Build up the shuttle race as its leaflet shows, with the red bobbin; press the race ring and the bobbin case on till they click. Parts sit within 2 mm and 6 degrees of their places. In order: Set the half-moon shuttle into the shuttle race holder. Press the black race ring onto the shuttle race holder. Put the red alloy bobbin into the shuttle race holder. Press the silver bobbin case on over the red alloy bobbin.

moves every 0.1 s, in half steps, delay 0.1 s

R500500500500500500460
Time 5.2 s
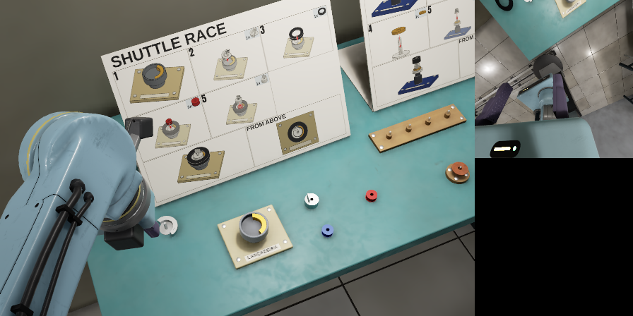C554 R468652333514598516599485506072e451598242

R492506509503498503460
R481514524506496506460
R466524541513492513460
R452532559520488516468
R444538566524486519500
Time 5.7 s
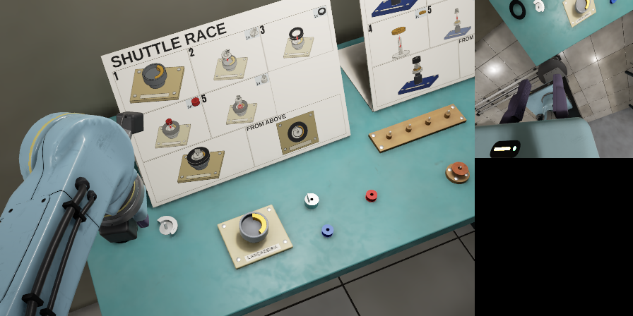C554 R462656339507597524599491510031e452598245

R439540570524484521500
R438540572527488523500
R439538574527496524500
R440536571527502524500
R443534568527504524500
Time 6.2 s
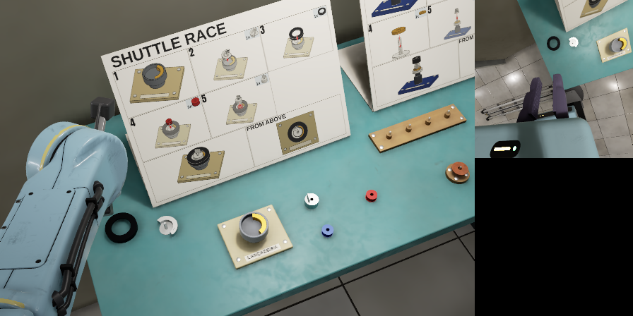C554 R446666358485588545598508518020e454599254

R448532564529508524500
R457532559526514521500
R466532554524518519500
R473532550524520519500
R485532543520524516500
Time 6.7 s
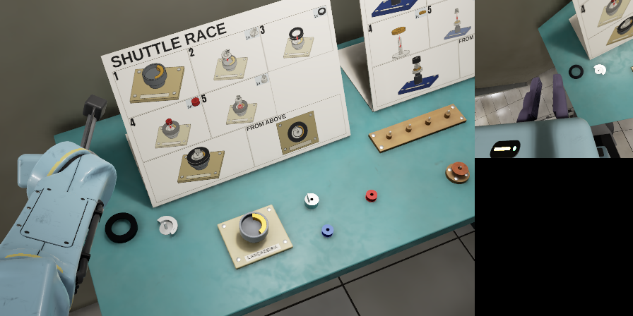C554 R433675374475571566597524510020e456602266

R496538537517530511500
R502540529515532507500e511516543
R507544521513534506500e517518543
R519546512507536502500e510518541
R524548502504536499500e496516537
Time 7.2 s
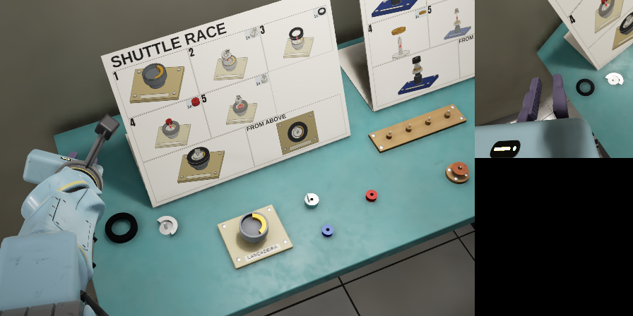C554 R433686382490559580593533487020e459606278

R525548493502534495500
R531550485499534492500
R532550476496534489500
R532548470494534487500
R532548464490532484500
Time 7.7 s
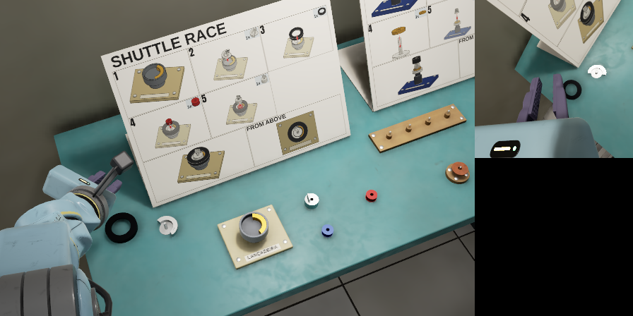C554 R441699379520559578586527457020e456609287

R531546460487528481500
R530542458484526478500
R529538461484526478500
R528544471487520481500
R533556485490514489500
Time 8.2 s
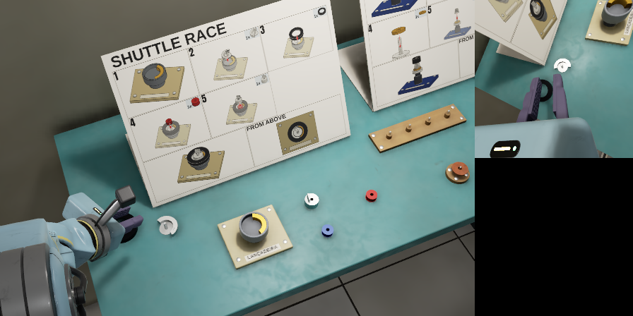C554 R449711369549562562575506435020e449613293

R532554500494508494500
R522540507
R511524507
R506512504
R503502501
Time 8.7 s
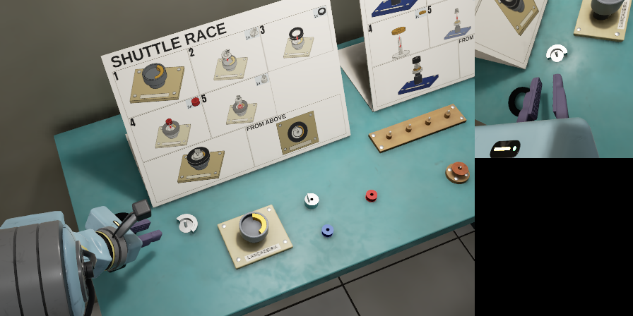C554 R455722369554562557572500431020e447620302

hold
hold
R507498502
R520498504
R535496505501502497500
R544494506
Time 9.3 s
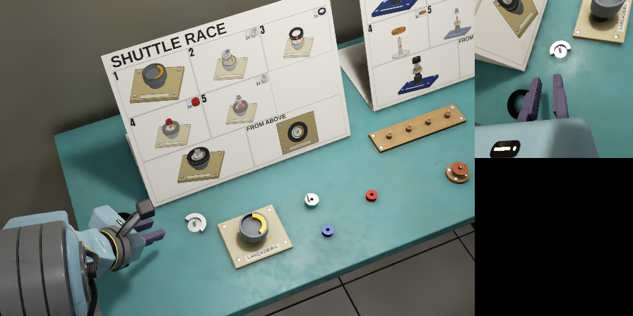C554 R457722369554561557572500431020e449620302

R541494507502500499500
R534496505
R520498502
hold
hold
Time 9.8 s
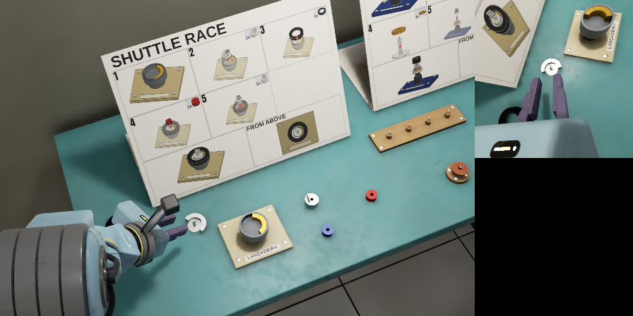C554 R467721371555560557572500431020e453619302

R501500504
R512508515
R521516529
R521522531
R517524526502500499500
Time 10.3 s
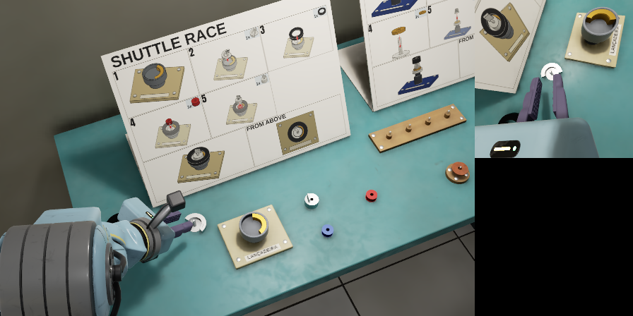C554 R469723374555560557572500430020e454621304

R511526520
R506524513
R502514506
R501504502
hold
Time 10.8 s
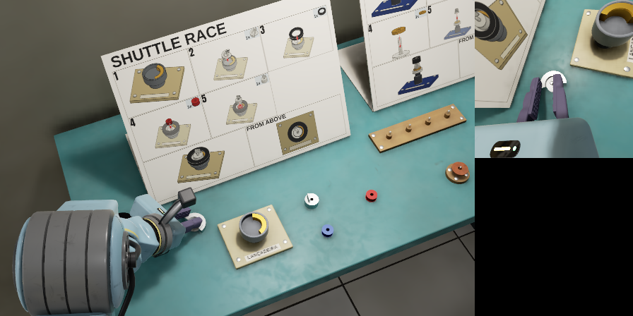C554 R472728379556560558572500430020e455626310

R500500500500500500480
hold
hold
hold
hold
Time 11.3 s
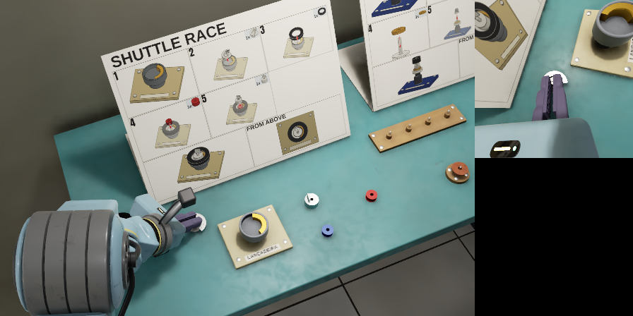C554 R472728379556560558572500430004e455626310

hold
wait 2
R500498500500492500500
R500494500500484500500
R500494500500476500500
R499498503500470500500
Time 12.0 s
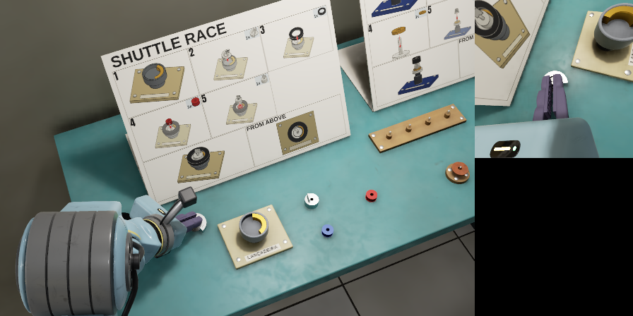C554 R472728379552560561576500435004e457625309

R499500503500466500500e546494486
R499500503498464501500e561498486
R498502501498464501500e571500486
R498502501500462500500e577506484
R498502501500462500500e581510483
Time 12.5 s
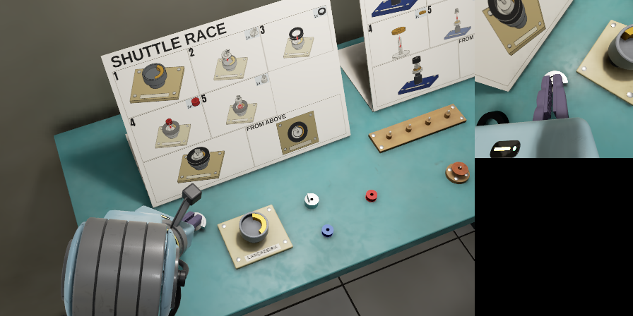C554 R471727379531560573592500461004e470624306

R499500503500462500500e582514480
R497500503500462500500e583516478
R498502501501462502500e585522475
R498502501499462503500e585526475
R498502501498464501500
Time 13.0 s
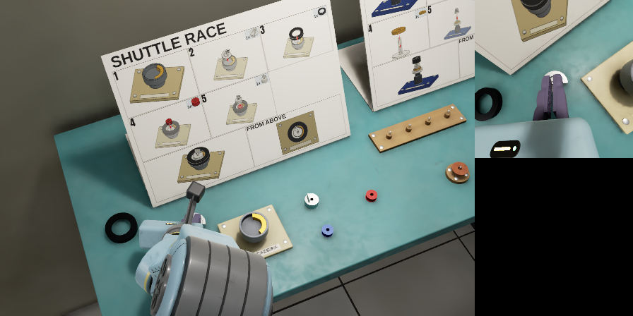C554 R471728379505560580600500494004e491628300

R497502503500464500500
R496504501501468502500
R500504500501476502500
R500506500500484500510
R500506500499492498507
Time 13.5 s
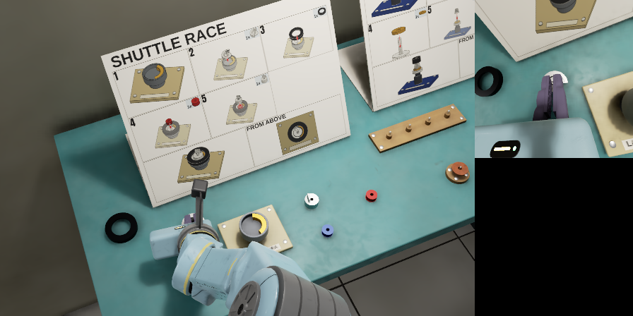C554 R471728380481559578597500524004e507634295

hold
hold
hold
hold
R501484497
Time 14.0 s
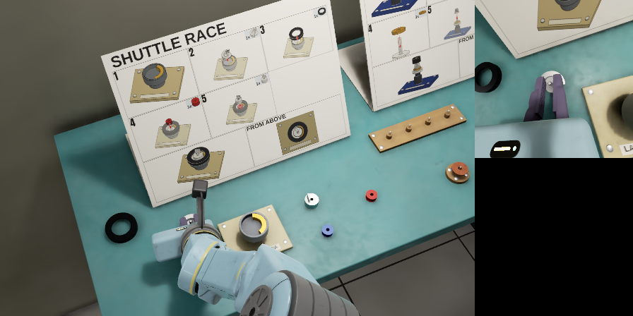C554 R471728380478560577596499527013e509635295

R502468495500500500507
R501464491500502500500
R499470490500508500500
R497482492501520502500
R498490494501528502500
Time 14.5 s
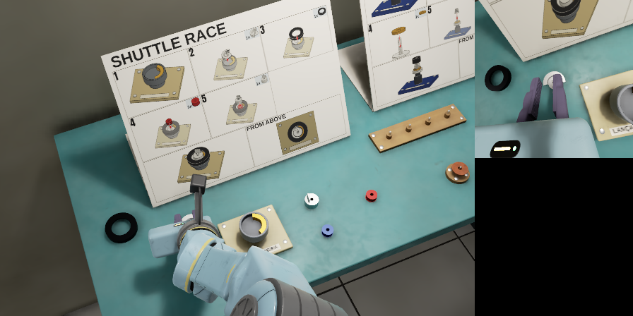C554 R471721378482560578597500523020e506629290

R498496494500532500500
R500498494499534498500e450480515
R497500492499534498500
R499500490500536500500
R494498489500536500500
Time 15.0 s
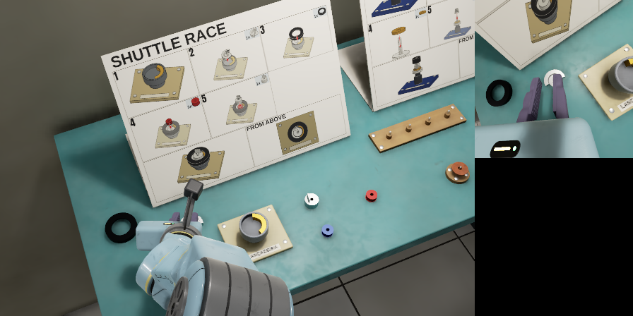C554 R470721376506560580600500493020e493623294

R496500489500536500500
R497500491501536497500
R494500489501536497500
R494500489500534500500
R494500489500534500500
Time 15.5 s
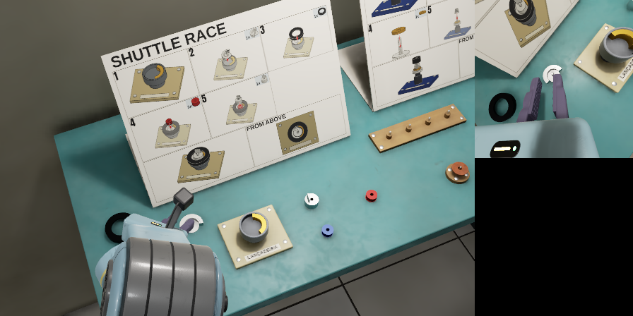C554 R469721373532560574592500461020e478621298

R496498489500532500500
R494498489500530500500
R497500492500522500500
R497502497500514500500
R499500498500508500500
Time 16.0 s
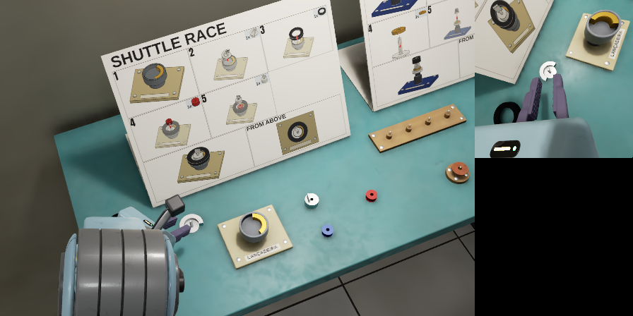C554 R468721371549560564579500439020e468620302

hold
hold
hold
R506510517
R513518532e517524524
R514524533e520528527
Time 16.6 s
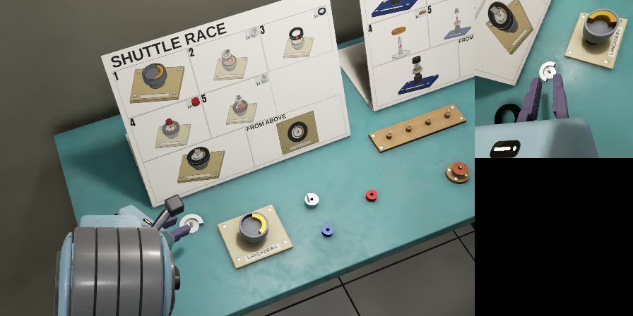C554 R468721372550560562578500437020e468621303

R511524526
R505524520
R502522512
R500514506
hold
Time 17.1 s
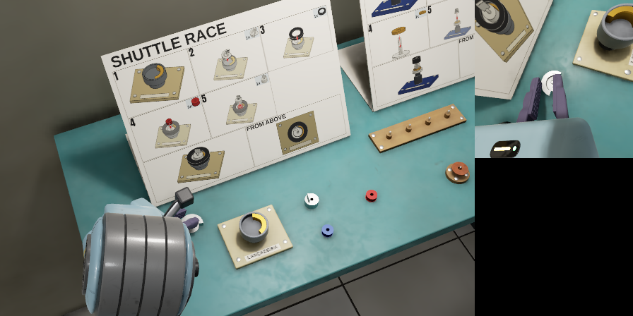C554 R470728378550560562578500437020e471628310

hold
R500500500500500500480
hold
hold
hold
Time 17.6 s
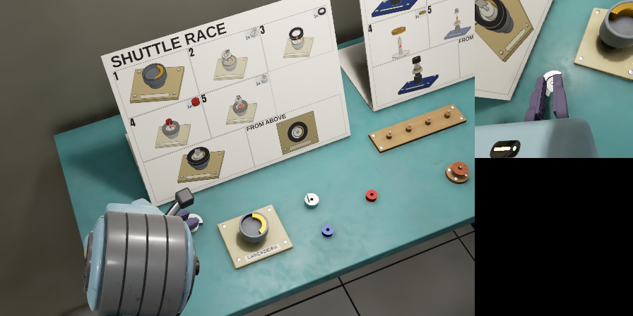C554 R470728378550560562578500437006e471629310

hold
hold
hold
hold
R502480499
R502458499500498500500
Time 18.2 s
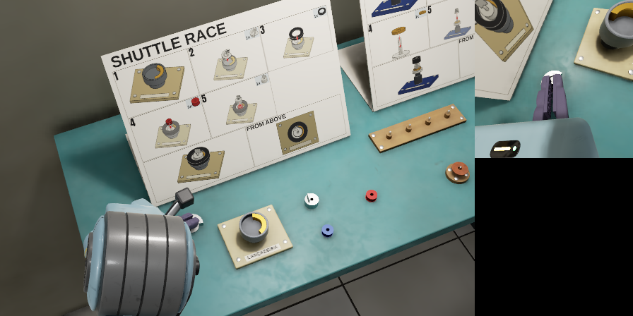C554 R470728378550560562578500437004e471629310

R512448498500494500500
R520452497500486500500
R519470500500476500500e535478460
R511486502500466500500e544488468
R511494502500464500500e549494470
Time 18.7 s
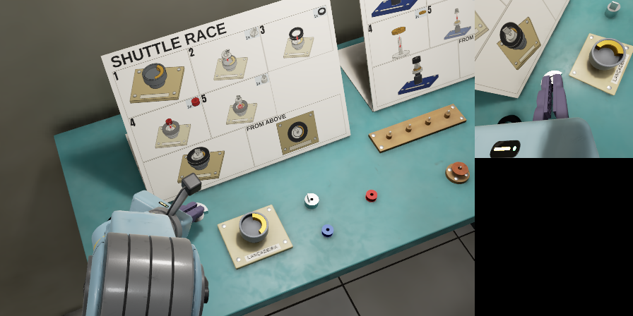C554 R474717378542560569586500448004e474621300

R513494500500462500500
R515496499500462500500
R516498499498462501500
R516498499498462501500
R519498500501462502500
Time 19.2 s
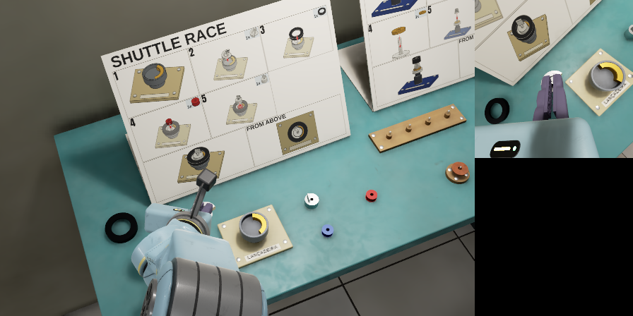C554 R478716378516560578598499481004e488620292

R519498500501464502500
R520498497500462500500
R518496498500462500500
R518498498499462503500
R518498498499462503500
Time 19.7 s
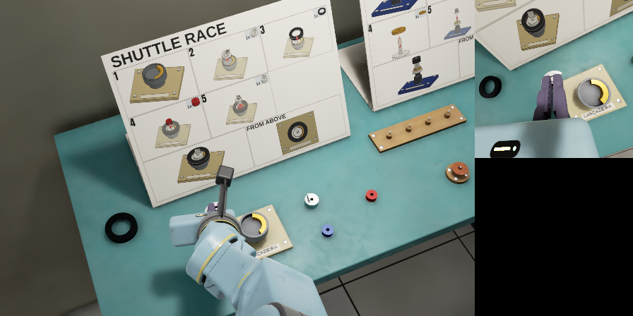C554 R483715378488560579599499516004e507625283

R518496498501462502500
R518496498501462502500
R520496495500462500500
R518496496500464500500
R520496495500462500500
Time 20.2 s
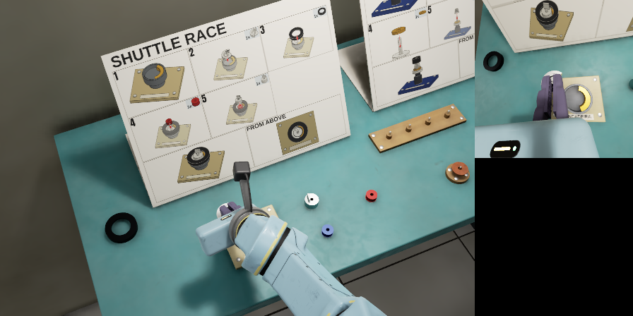C554 R488713376461560570587499549004e527639274

R520496495501462502500
R520496495499464503500
R515496495498464501500
R511498494500464500500e524554509
R509500495501468502500
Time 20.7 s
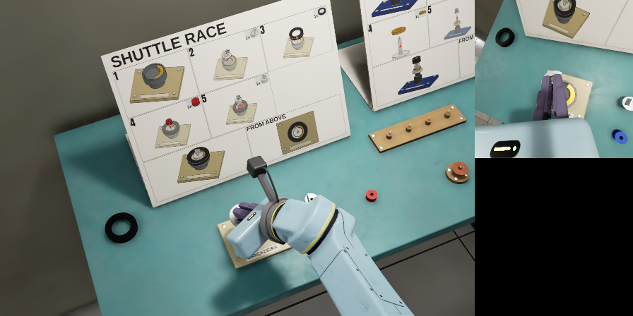C554 R493712375440560553566500576004e539655271

R509504497501476502500
R508514499500486500500
R512524498
R508518499
hold
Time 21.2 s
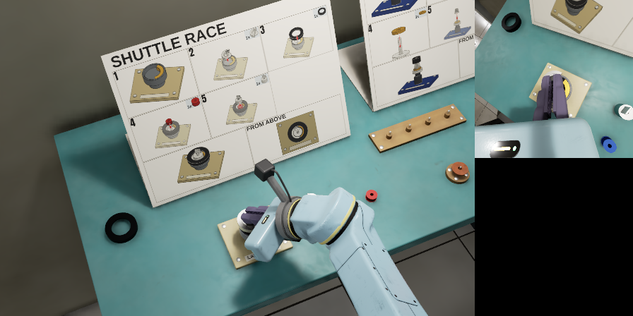C554 R496716374432560543553500585004e542665273

hold
R500500500
R502500499
R506496498
R509494495
R507494496
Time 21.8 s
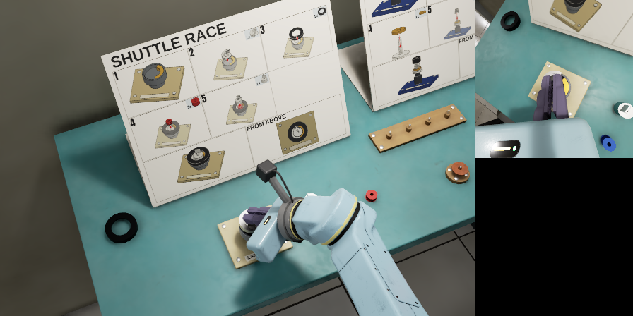C554 R497716374432560543554500584004e542665273

hold
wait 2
R500502500
R501504502
R500506500
R500510500
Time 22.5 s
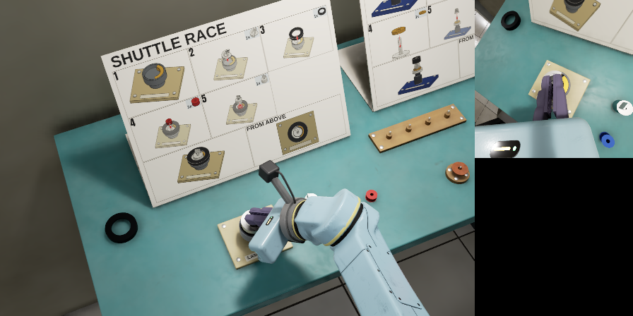C554 R498716373432560543554500584004e542665273

R500512500
R500512500
R500512500
R500512500
hold
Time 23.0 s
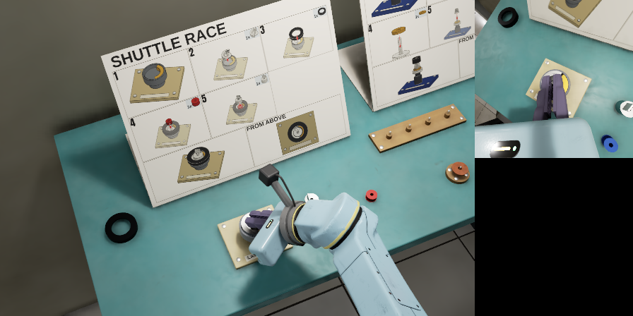C554 R498718373432560543554500584004e543666273

hold
hold
R500502500500502500510
R500502500500502500507
hold
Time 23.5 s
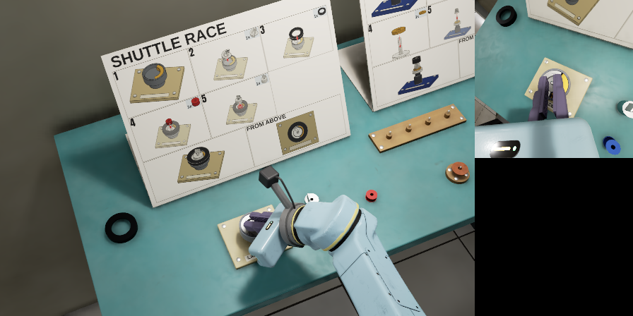C554 R498720373433560544554500584014e543667273

hold
hold
hold
R502482499
R502466499500500500540
R487466500500504500540e494476494
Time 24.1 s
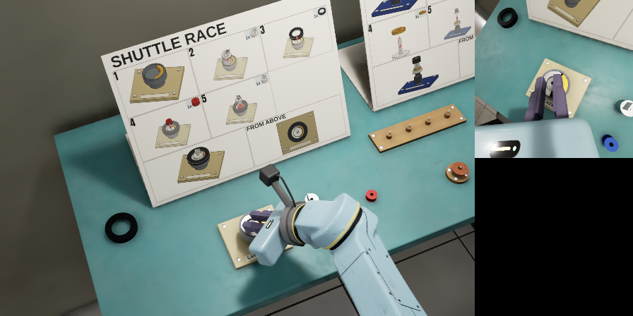C554 R498717373433560544554500584013e543666273

R468478500499508498540e490474497
R441494499499516498540
R417508499500524500532
R404516499500526500500
R404518499497526499500
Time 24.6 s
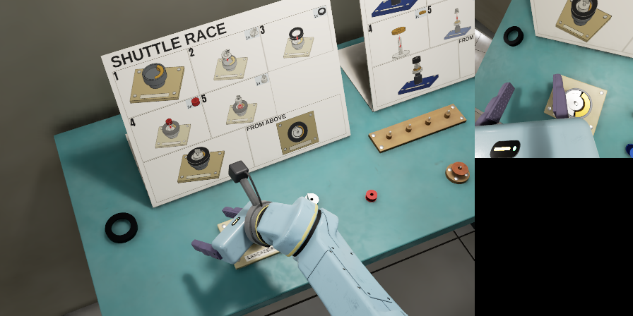C554 R484714373440560552565500576072e538656273

R401518500497528499500
R403518500499528498500
R411516499499526498500
R419514498500522500500
R439510500500518500500
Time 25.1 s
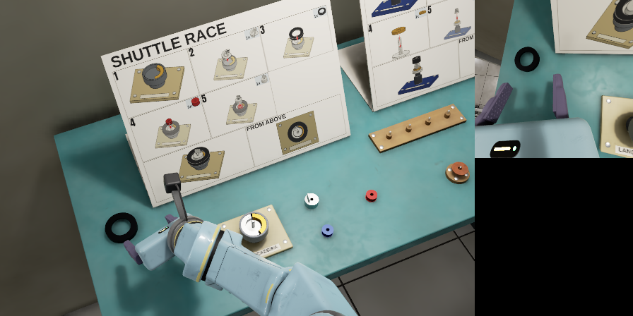C554 R458719374454561564582500558072e519638286

R462506500499512498500
R481502500
hold
hold
R491508510e490504514
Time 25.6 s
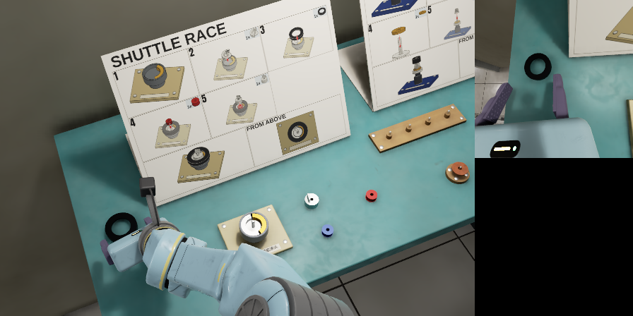C554 R450720373459562567586500552072e507632292

R483516523e485512531
R477524531e482520540
R478526533503500501500e481524544
R479528526e485524537
R485522518e490518527
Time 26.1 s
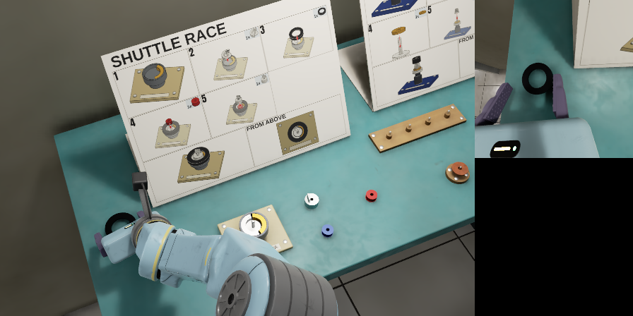C554 R445726380459561568586500552072e504636300

R489520510e495516521
R491518505e495512516
R496512501e499508509
Re501502502
hold
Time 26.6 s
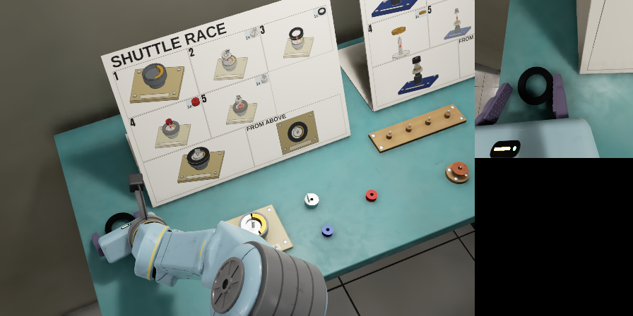C554 R443730382459561568586500552072e502640305

R500500500500500500460
R500500500500500500460
R500500500500500500460
R500500500500500500460
R500500500500500500490
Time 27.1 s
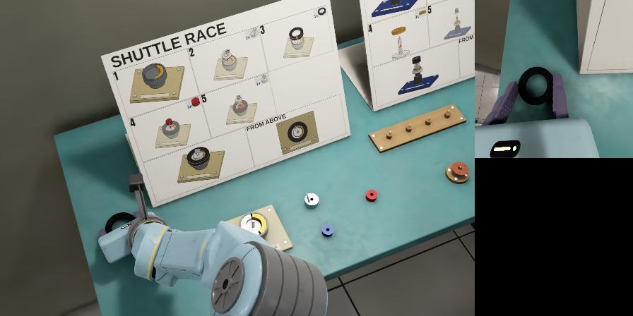C554 R443730382459561568586500552058e502640305

R500500500500500500490
R500500500500500500490
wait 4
R502480499
R508460499500502500500
R536454494500508500500
R567460492500516500500
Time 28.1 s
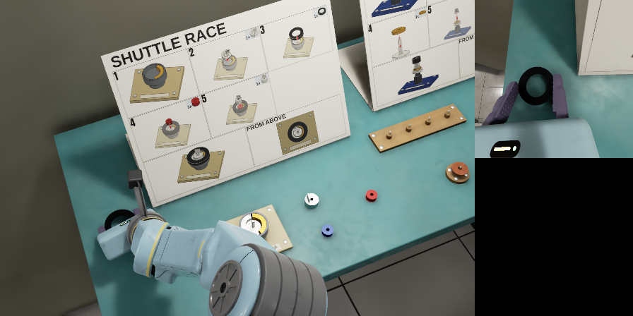C554 R443726382459561568586500551058e502637303

R591470488500522500500
R605478485500526500500
R613484484500526500500
R613484484500526500500
R609482486500528500500
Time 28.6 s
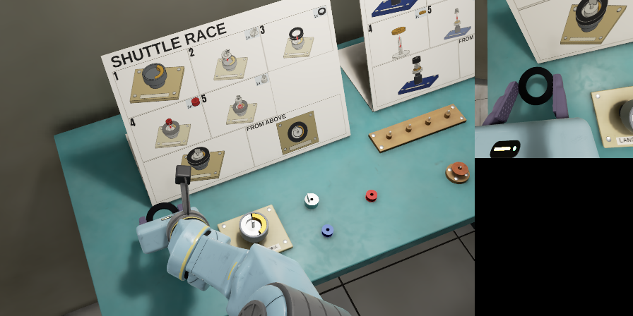C554 R468718379473561575594500533058e508630288

R609482484500528500500
R611482483500526500500
R605484485500524500500
R585492488500522500500
R559502492500516500500
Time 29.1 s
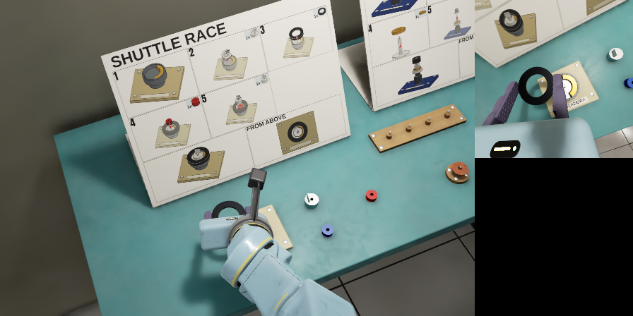C554 R498714375492561579600500509058e514627275

R534518495e505506502
R514528497e508514512
R502520499e508512510
R500506500e503504503
hold
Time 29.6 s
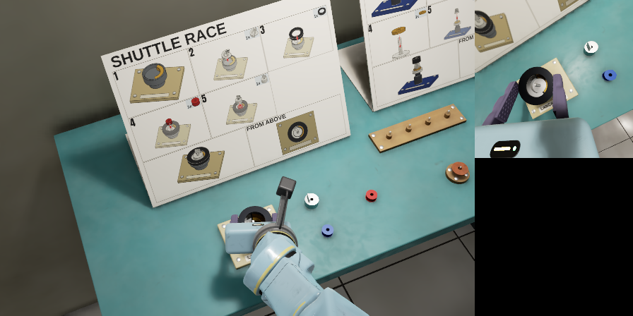C554 R506718373498561579600501502058e516628275

hold
R497500503
R495502504
R495506504
R498510501500502500500
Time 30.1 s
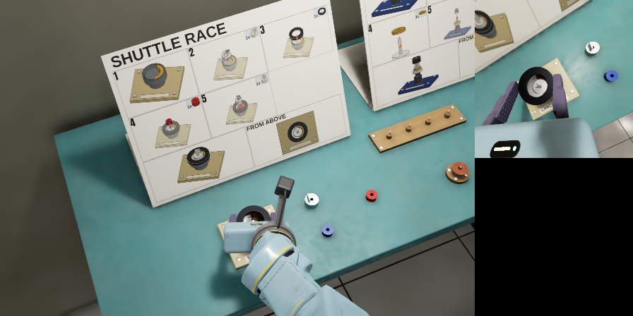C554 R505718374498561579600500502058e516628276

R500514500
R500516500
R499516498
R498518501
R500524500
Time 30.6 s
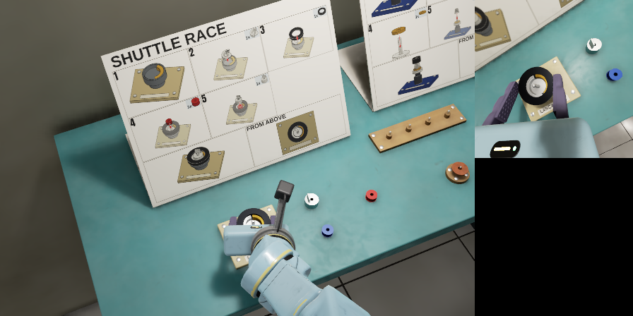C554 R505720374498560580600501502058e517630277

R500528500
hold
R498520501
hold
hold
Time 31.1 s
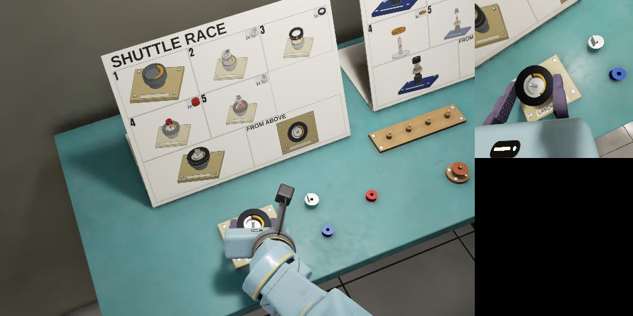C554 R506723374498560580600501502058e519633278

R498510501497500497500
R498506501
R498500501
R498494501
hold
hold
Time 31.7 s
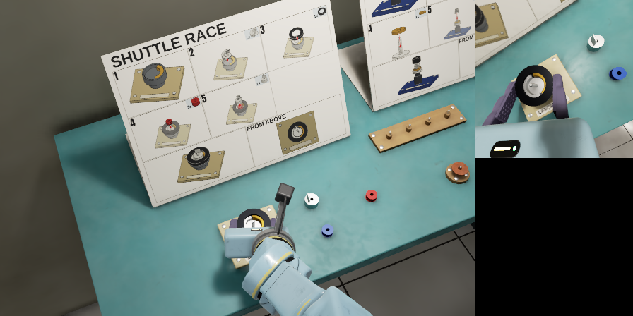C554 R506723374498561579600501502057e518632278

R498496501
R498498501501500497510
hold
hold
hold
hold
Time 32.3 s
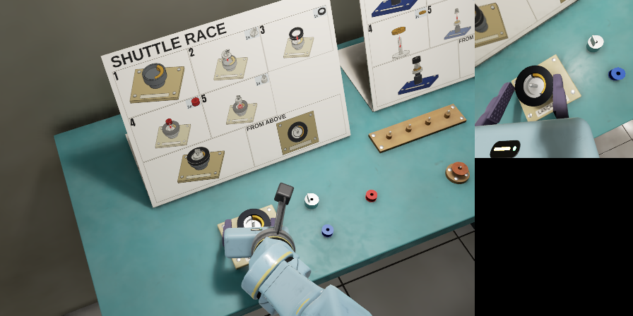C554 R506723374498561579600500502067e518632278

hold
R499480498
R501462497500500500465
R508450497
R520456502500502500500
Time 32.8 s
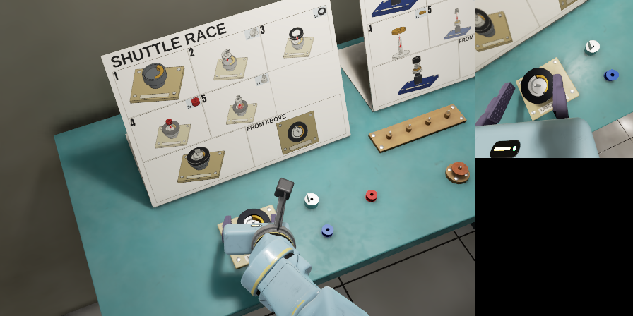C554 R506717374498561579600500502065e516629276

R549478508502510499500
R575502516504518499500
R596516522504520499500
R605518523504522501500
R610518524504522501500
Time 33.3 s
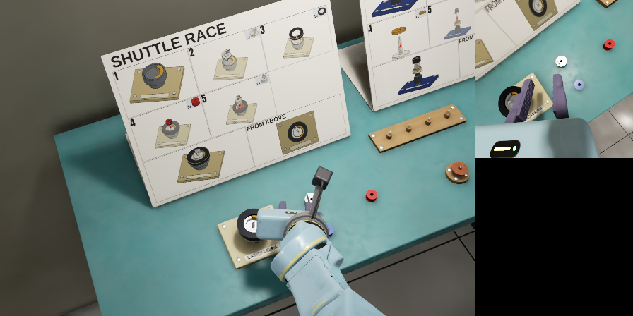C554 R524715377509559580599500489033e517629274

R608518524504522499500
R601518522504520499500
R591516519504520499500
R575512514504516499500
R546506512504510499500
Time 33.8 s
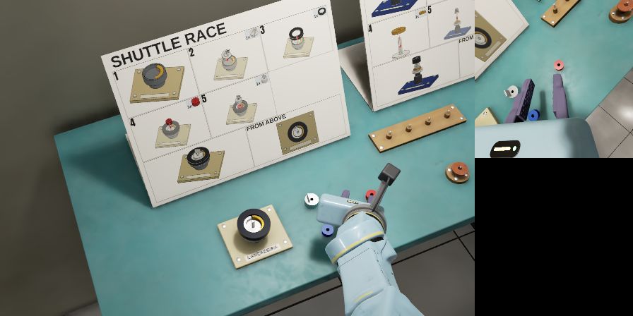C554 R551720383524557579596500470032e524639279

R525504504
hold
hold
hold
R502512512
R505524526
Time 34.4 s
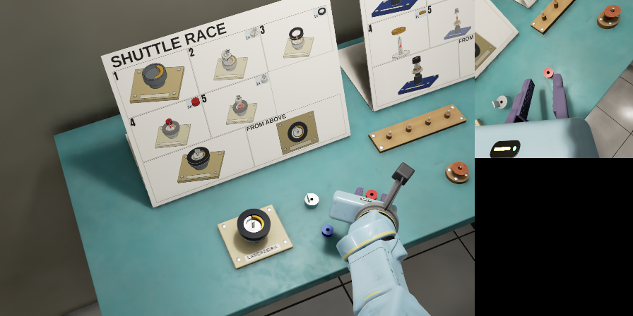C554 R556721384527555579595500468032e526642280

R506532530
R505528526
R503524520
R499520515
R500510506
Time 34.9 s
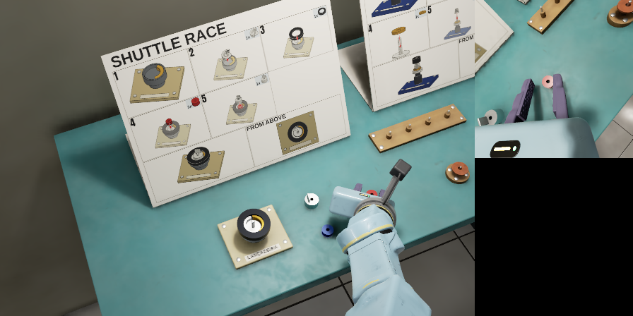C554 R557728391527556579595500468032e527649287

hold
hold
R500500500500500500467
hold
hold
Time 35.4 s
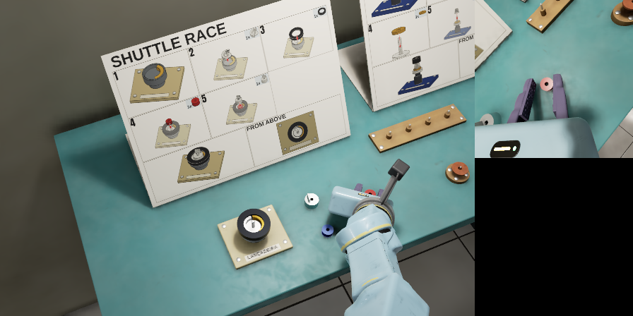C554 R557729392527555579595500467025e528651288

hold
hold
hold
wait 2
R497480499
R490460497
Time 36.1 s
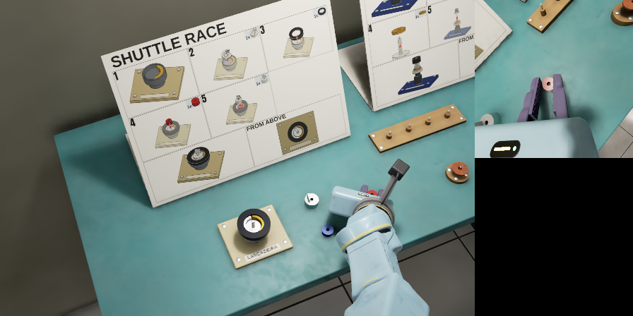C554 R557729392527556579595500467019e528651288

R459452486499496498500e467446490
R428458476498494501500
R407468471498492501500
R400478467500492500500
R397482466500490500500
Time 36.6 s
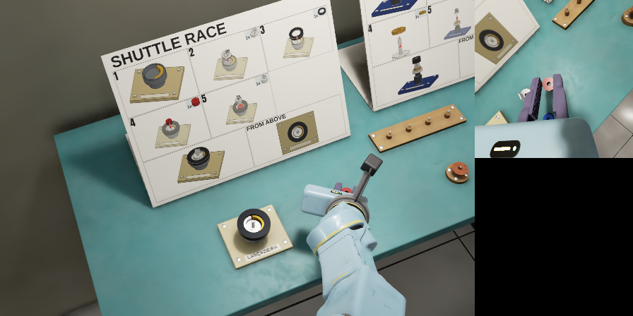C554 R540718386523556580596500472019e520637284

R397482466500490500500
R398482467500490500500
R396482468500492500500
R403484470500492500500e453460493
R417488474498492501500
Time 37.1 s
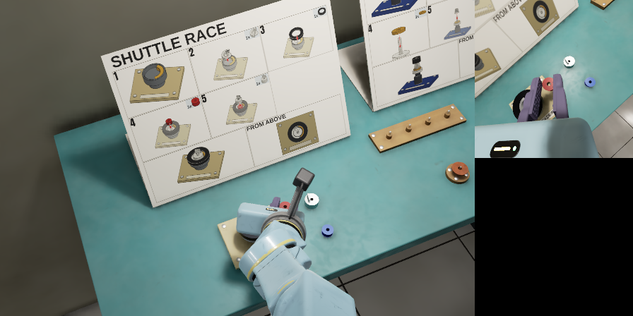C554 R512713377516555582598500480019e510626279

R441500482498494501500
R464510489
R486510496
hold
hold
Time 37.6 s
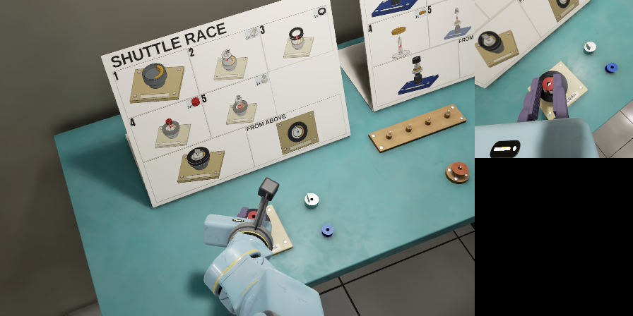C554 R501713373514556582599500484019e504622280

R500500500
hold
R500502500
R499504503
R499506503
R500510500
R499514498
R500516500
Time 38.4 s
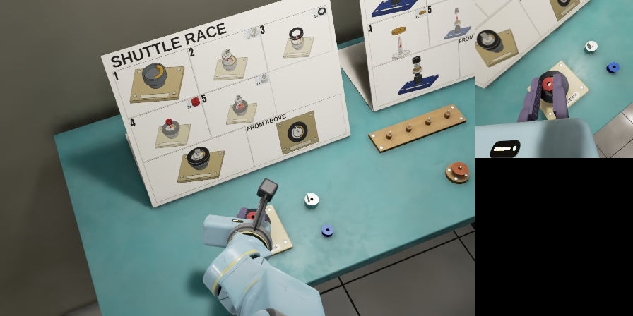C554 R501715374514556582599500484019e505623280

R500516500
R500516500
R500510500
hold
hold
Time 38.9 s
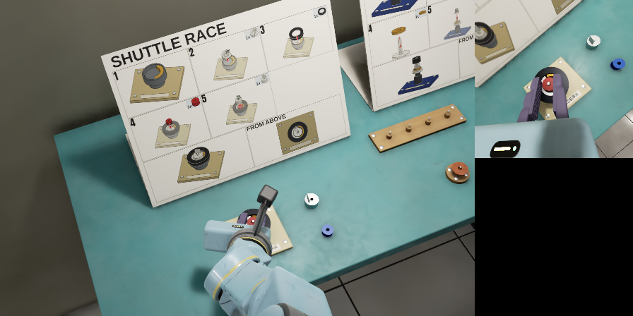C554 R500719374514556582599500484019e507625282

R500500500500498500510
R500500500500498500507
hold
hold
hold
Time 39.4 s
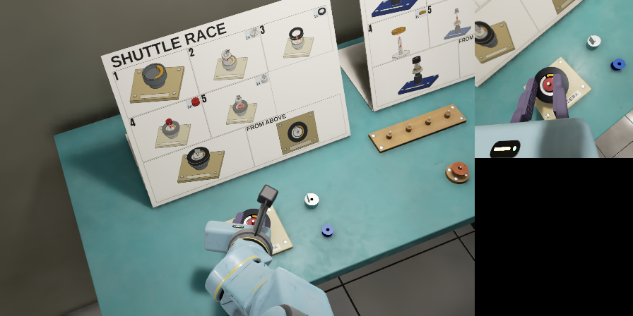C554 R500719374513556582599500485026e508625282

hold
R501482497e499492485
R506466498500500500492e499484473
R520470504496494501500
R537490515492486501500
R562506525487478500500
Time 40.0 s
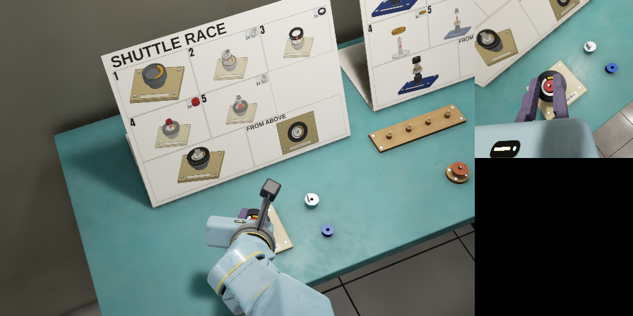C554 R502714374511557581599500487018e508623278

R577516533484470501500
R583522533484470501500
R576520529485472501500
R554514522487478500500
R537508515492486501500
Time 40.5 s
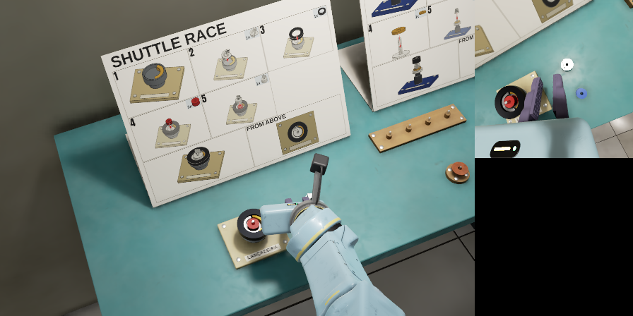C554 R522717382492567573599499511018e522635277

R517504507496492499500
hold
hold
hold
R494508515
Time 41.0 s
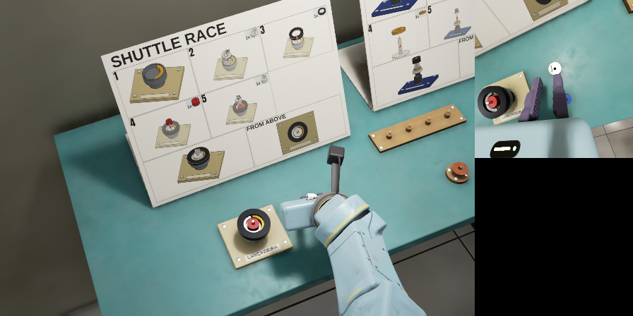C554 R527719383487571570598500518018e524639278

R491518529
R490524533
R492522526501502502500
R492522520
R494520513
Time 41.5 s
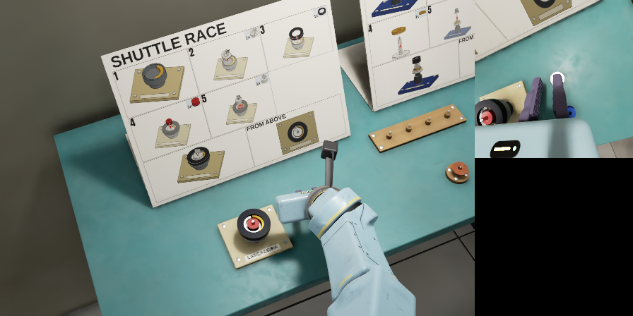C554 R525723389487571570598500518018e524643285

R496512506
hold
hold
R500500500499500498482
hold
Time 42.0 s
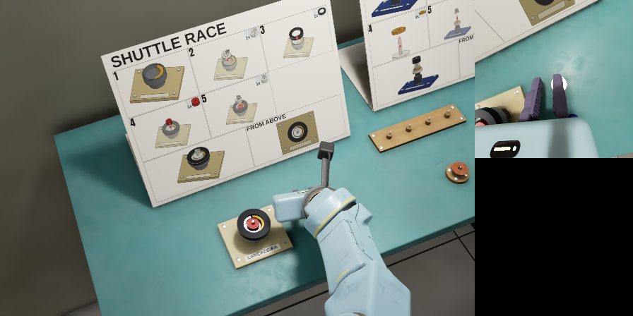C554 R524726391487570570598501517018e524644287

hold
hold
hold
hold
hold
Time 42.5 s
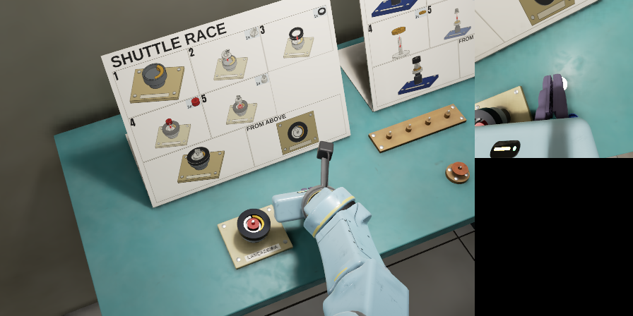C554 R524726391488571570598500517002e523644287

hold
R499480498
R497462497
R490458495500508500500
R485466493501518502500
R482476491500528500500
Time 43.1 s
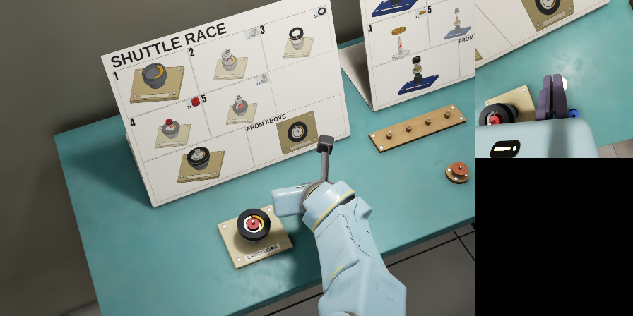C554 R523720390489571570599500515002e520639286

R486486490500534500500
R484490491500536500500
R483490487500536500500
R480490486501536497500
R481490488501536497500
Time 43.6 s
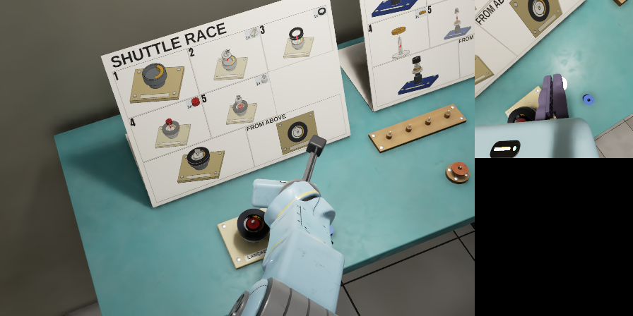C554 R518716388509571570599501486002e502626290

R478488486500536500500
R478488486500536500500
R480490486500536500500e403482525
R480492486500534500500e407490524
R482492485499532498500e408494521
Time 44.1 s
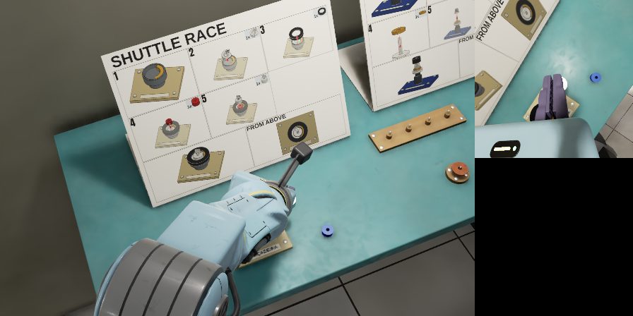C554 R513713384532570564589501454002e477619296

R483494487497530499500e409500523
R483496489498528501500e407506524
R484498491500522500500e412512522
R485494494502518499500e427512516
R488492496501518497500e460506505
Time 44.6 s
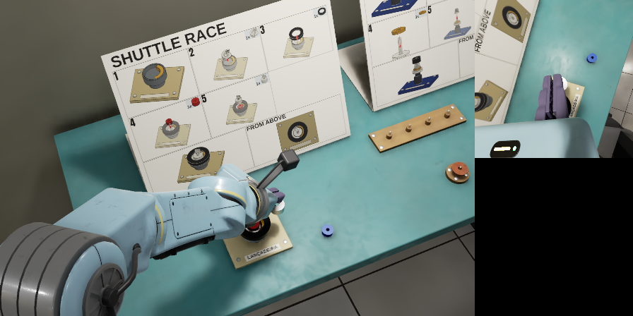C554 R508711380547571553574500433002e453619302

R487496492500520500500
R483496487498526501500
R478494484498532501500
R478494484500536500500
R480496486500534500500
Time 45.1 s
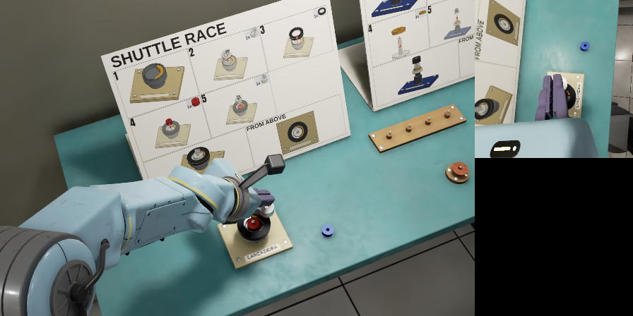C554 R504709378558570541557500418002e448619301

R483500489498526501500
R489506491500520500500
R492518494500510500500
R493524498
R497516499
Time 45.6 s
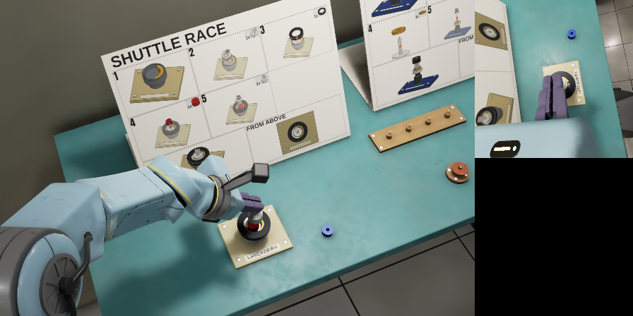C554 R500711375566570527538500408002e444620303

hold
hold
hold
R500502500
R498506501
R498510501
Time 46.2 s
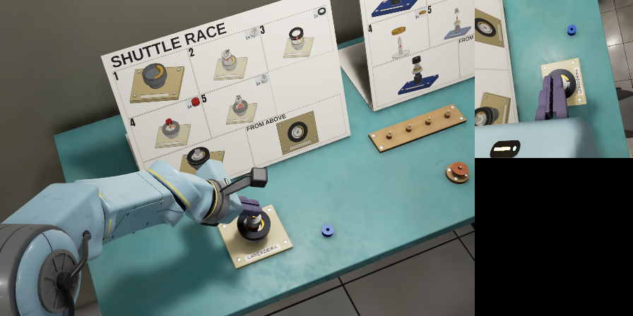C554 R500713375566570527538500408002e444621304

R498512501
R500512500
R500514500
R500512500
R500510500
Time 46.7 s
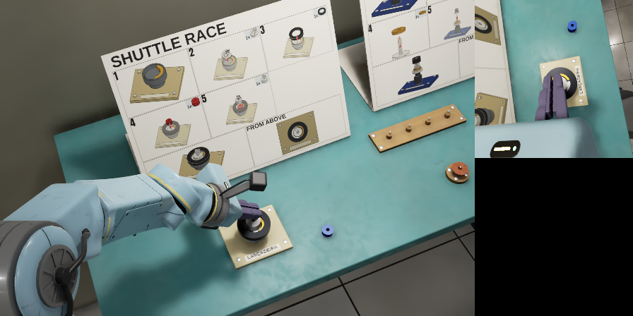C554 R499716375566570527538500408002e443623306

R500508500
hold
hold
R500510500
R500516500
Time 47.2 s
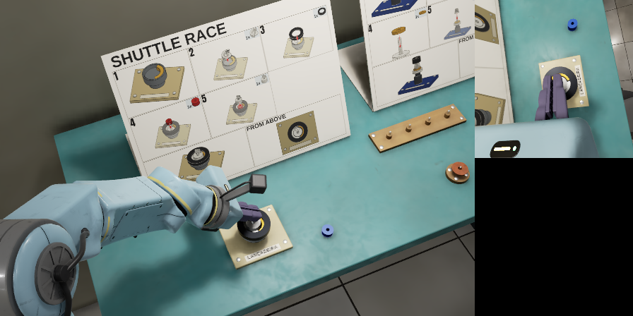C554 R499717375566570527538500408002e442624307

R500520500
R500524500
R500524500
hold
hold
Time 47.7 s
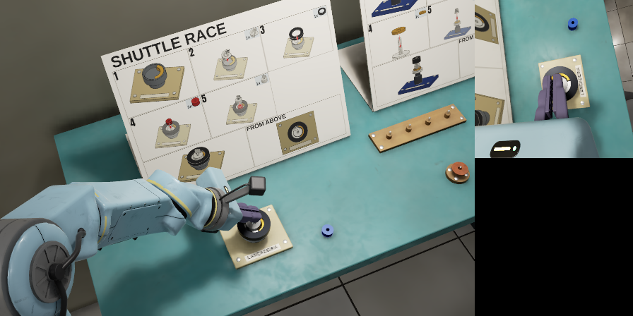C554 R499718375566569528538501408002e441625308

hold
R500514500
R500508500
R500502500
R502496499
hold
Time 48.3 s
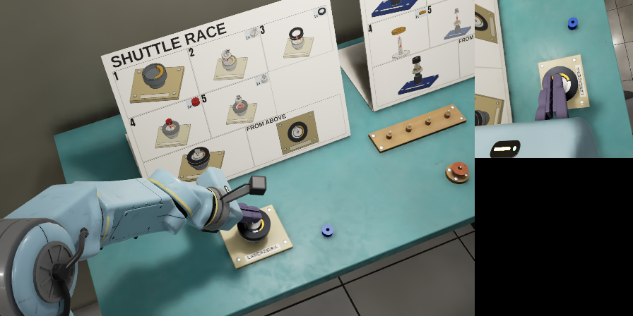C554 R499718375566570527538500408002e441625307

R502496499
hold
hold
R500498500
R500500500500500500510
R500500500500500500506
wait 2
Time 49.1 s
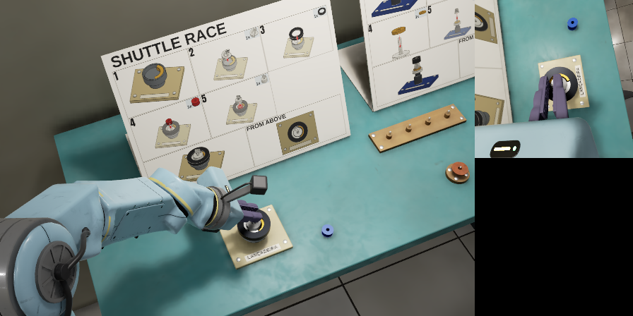C554 R500718375566570527538500408012e442624307

hold
hold
R497486497
R494470494500500500528
R484460484
R471458478
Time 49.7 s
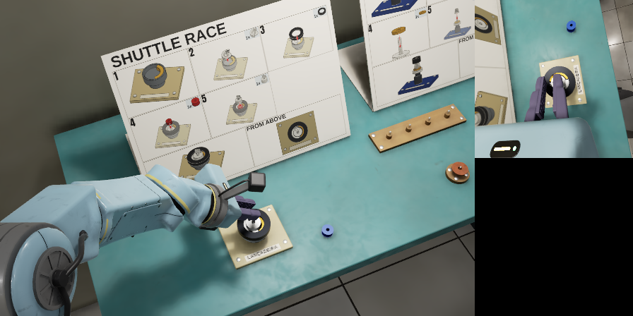C554 R499714374566570527538500408015e442622305

R461454471
R457456468
R466466474
R477476483
R489490493
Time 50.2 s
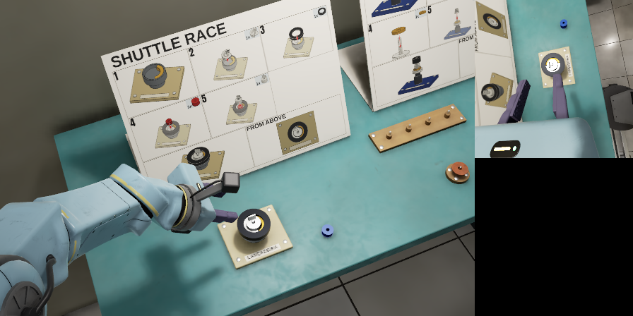C554 R489703367566570528538500408040e440614293

hold
hold
R502500499
hold
hold
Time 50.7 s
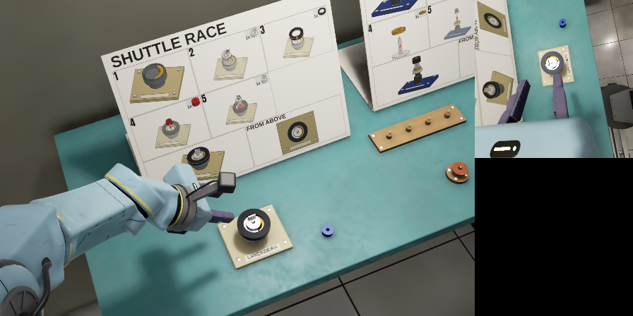C554 R488702366566570527538500408040e440613291

hold
hold
hold
hold
hold
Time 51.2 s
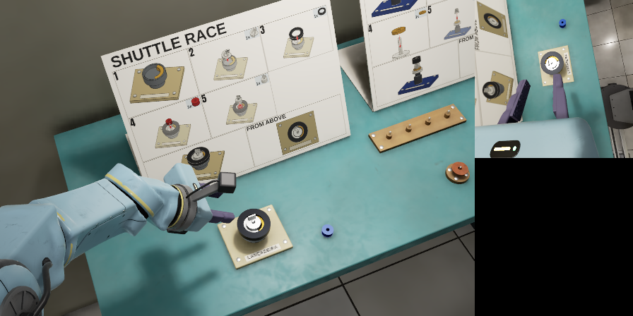C554 R488702366566570527538500408040e440613291

done
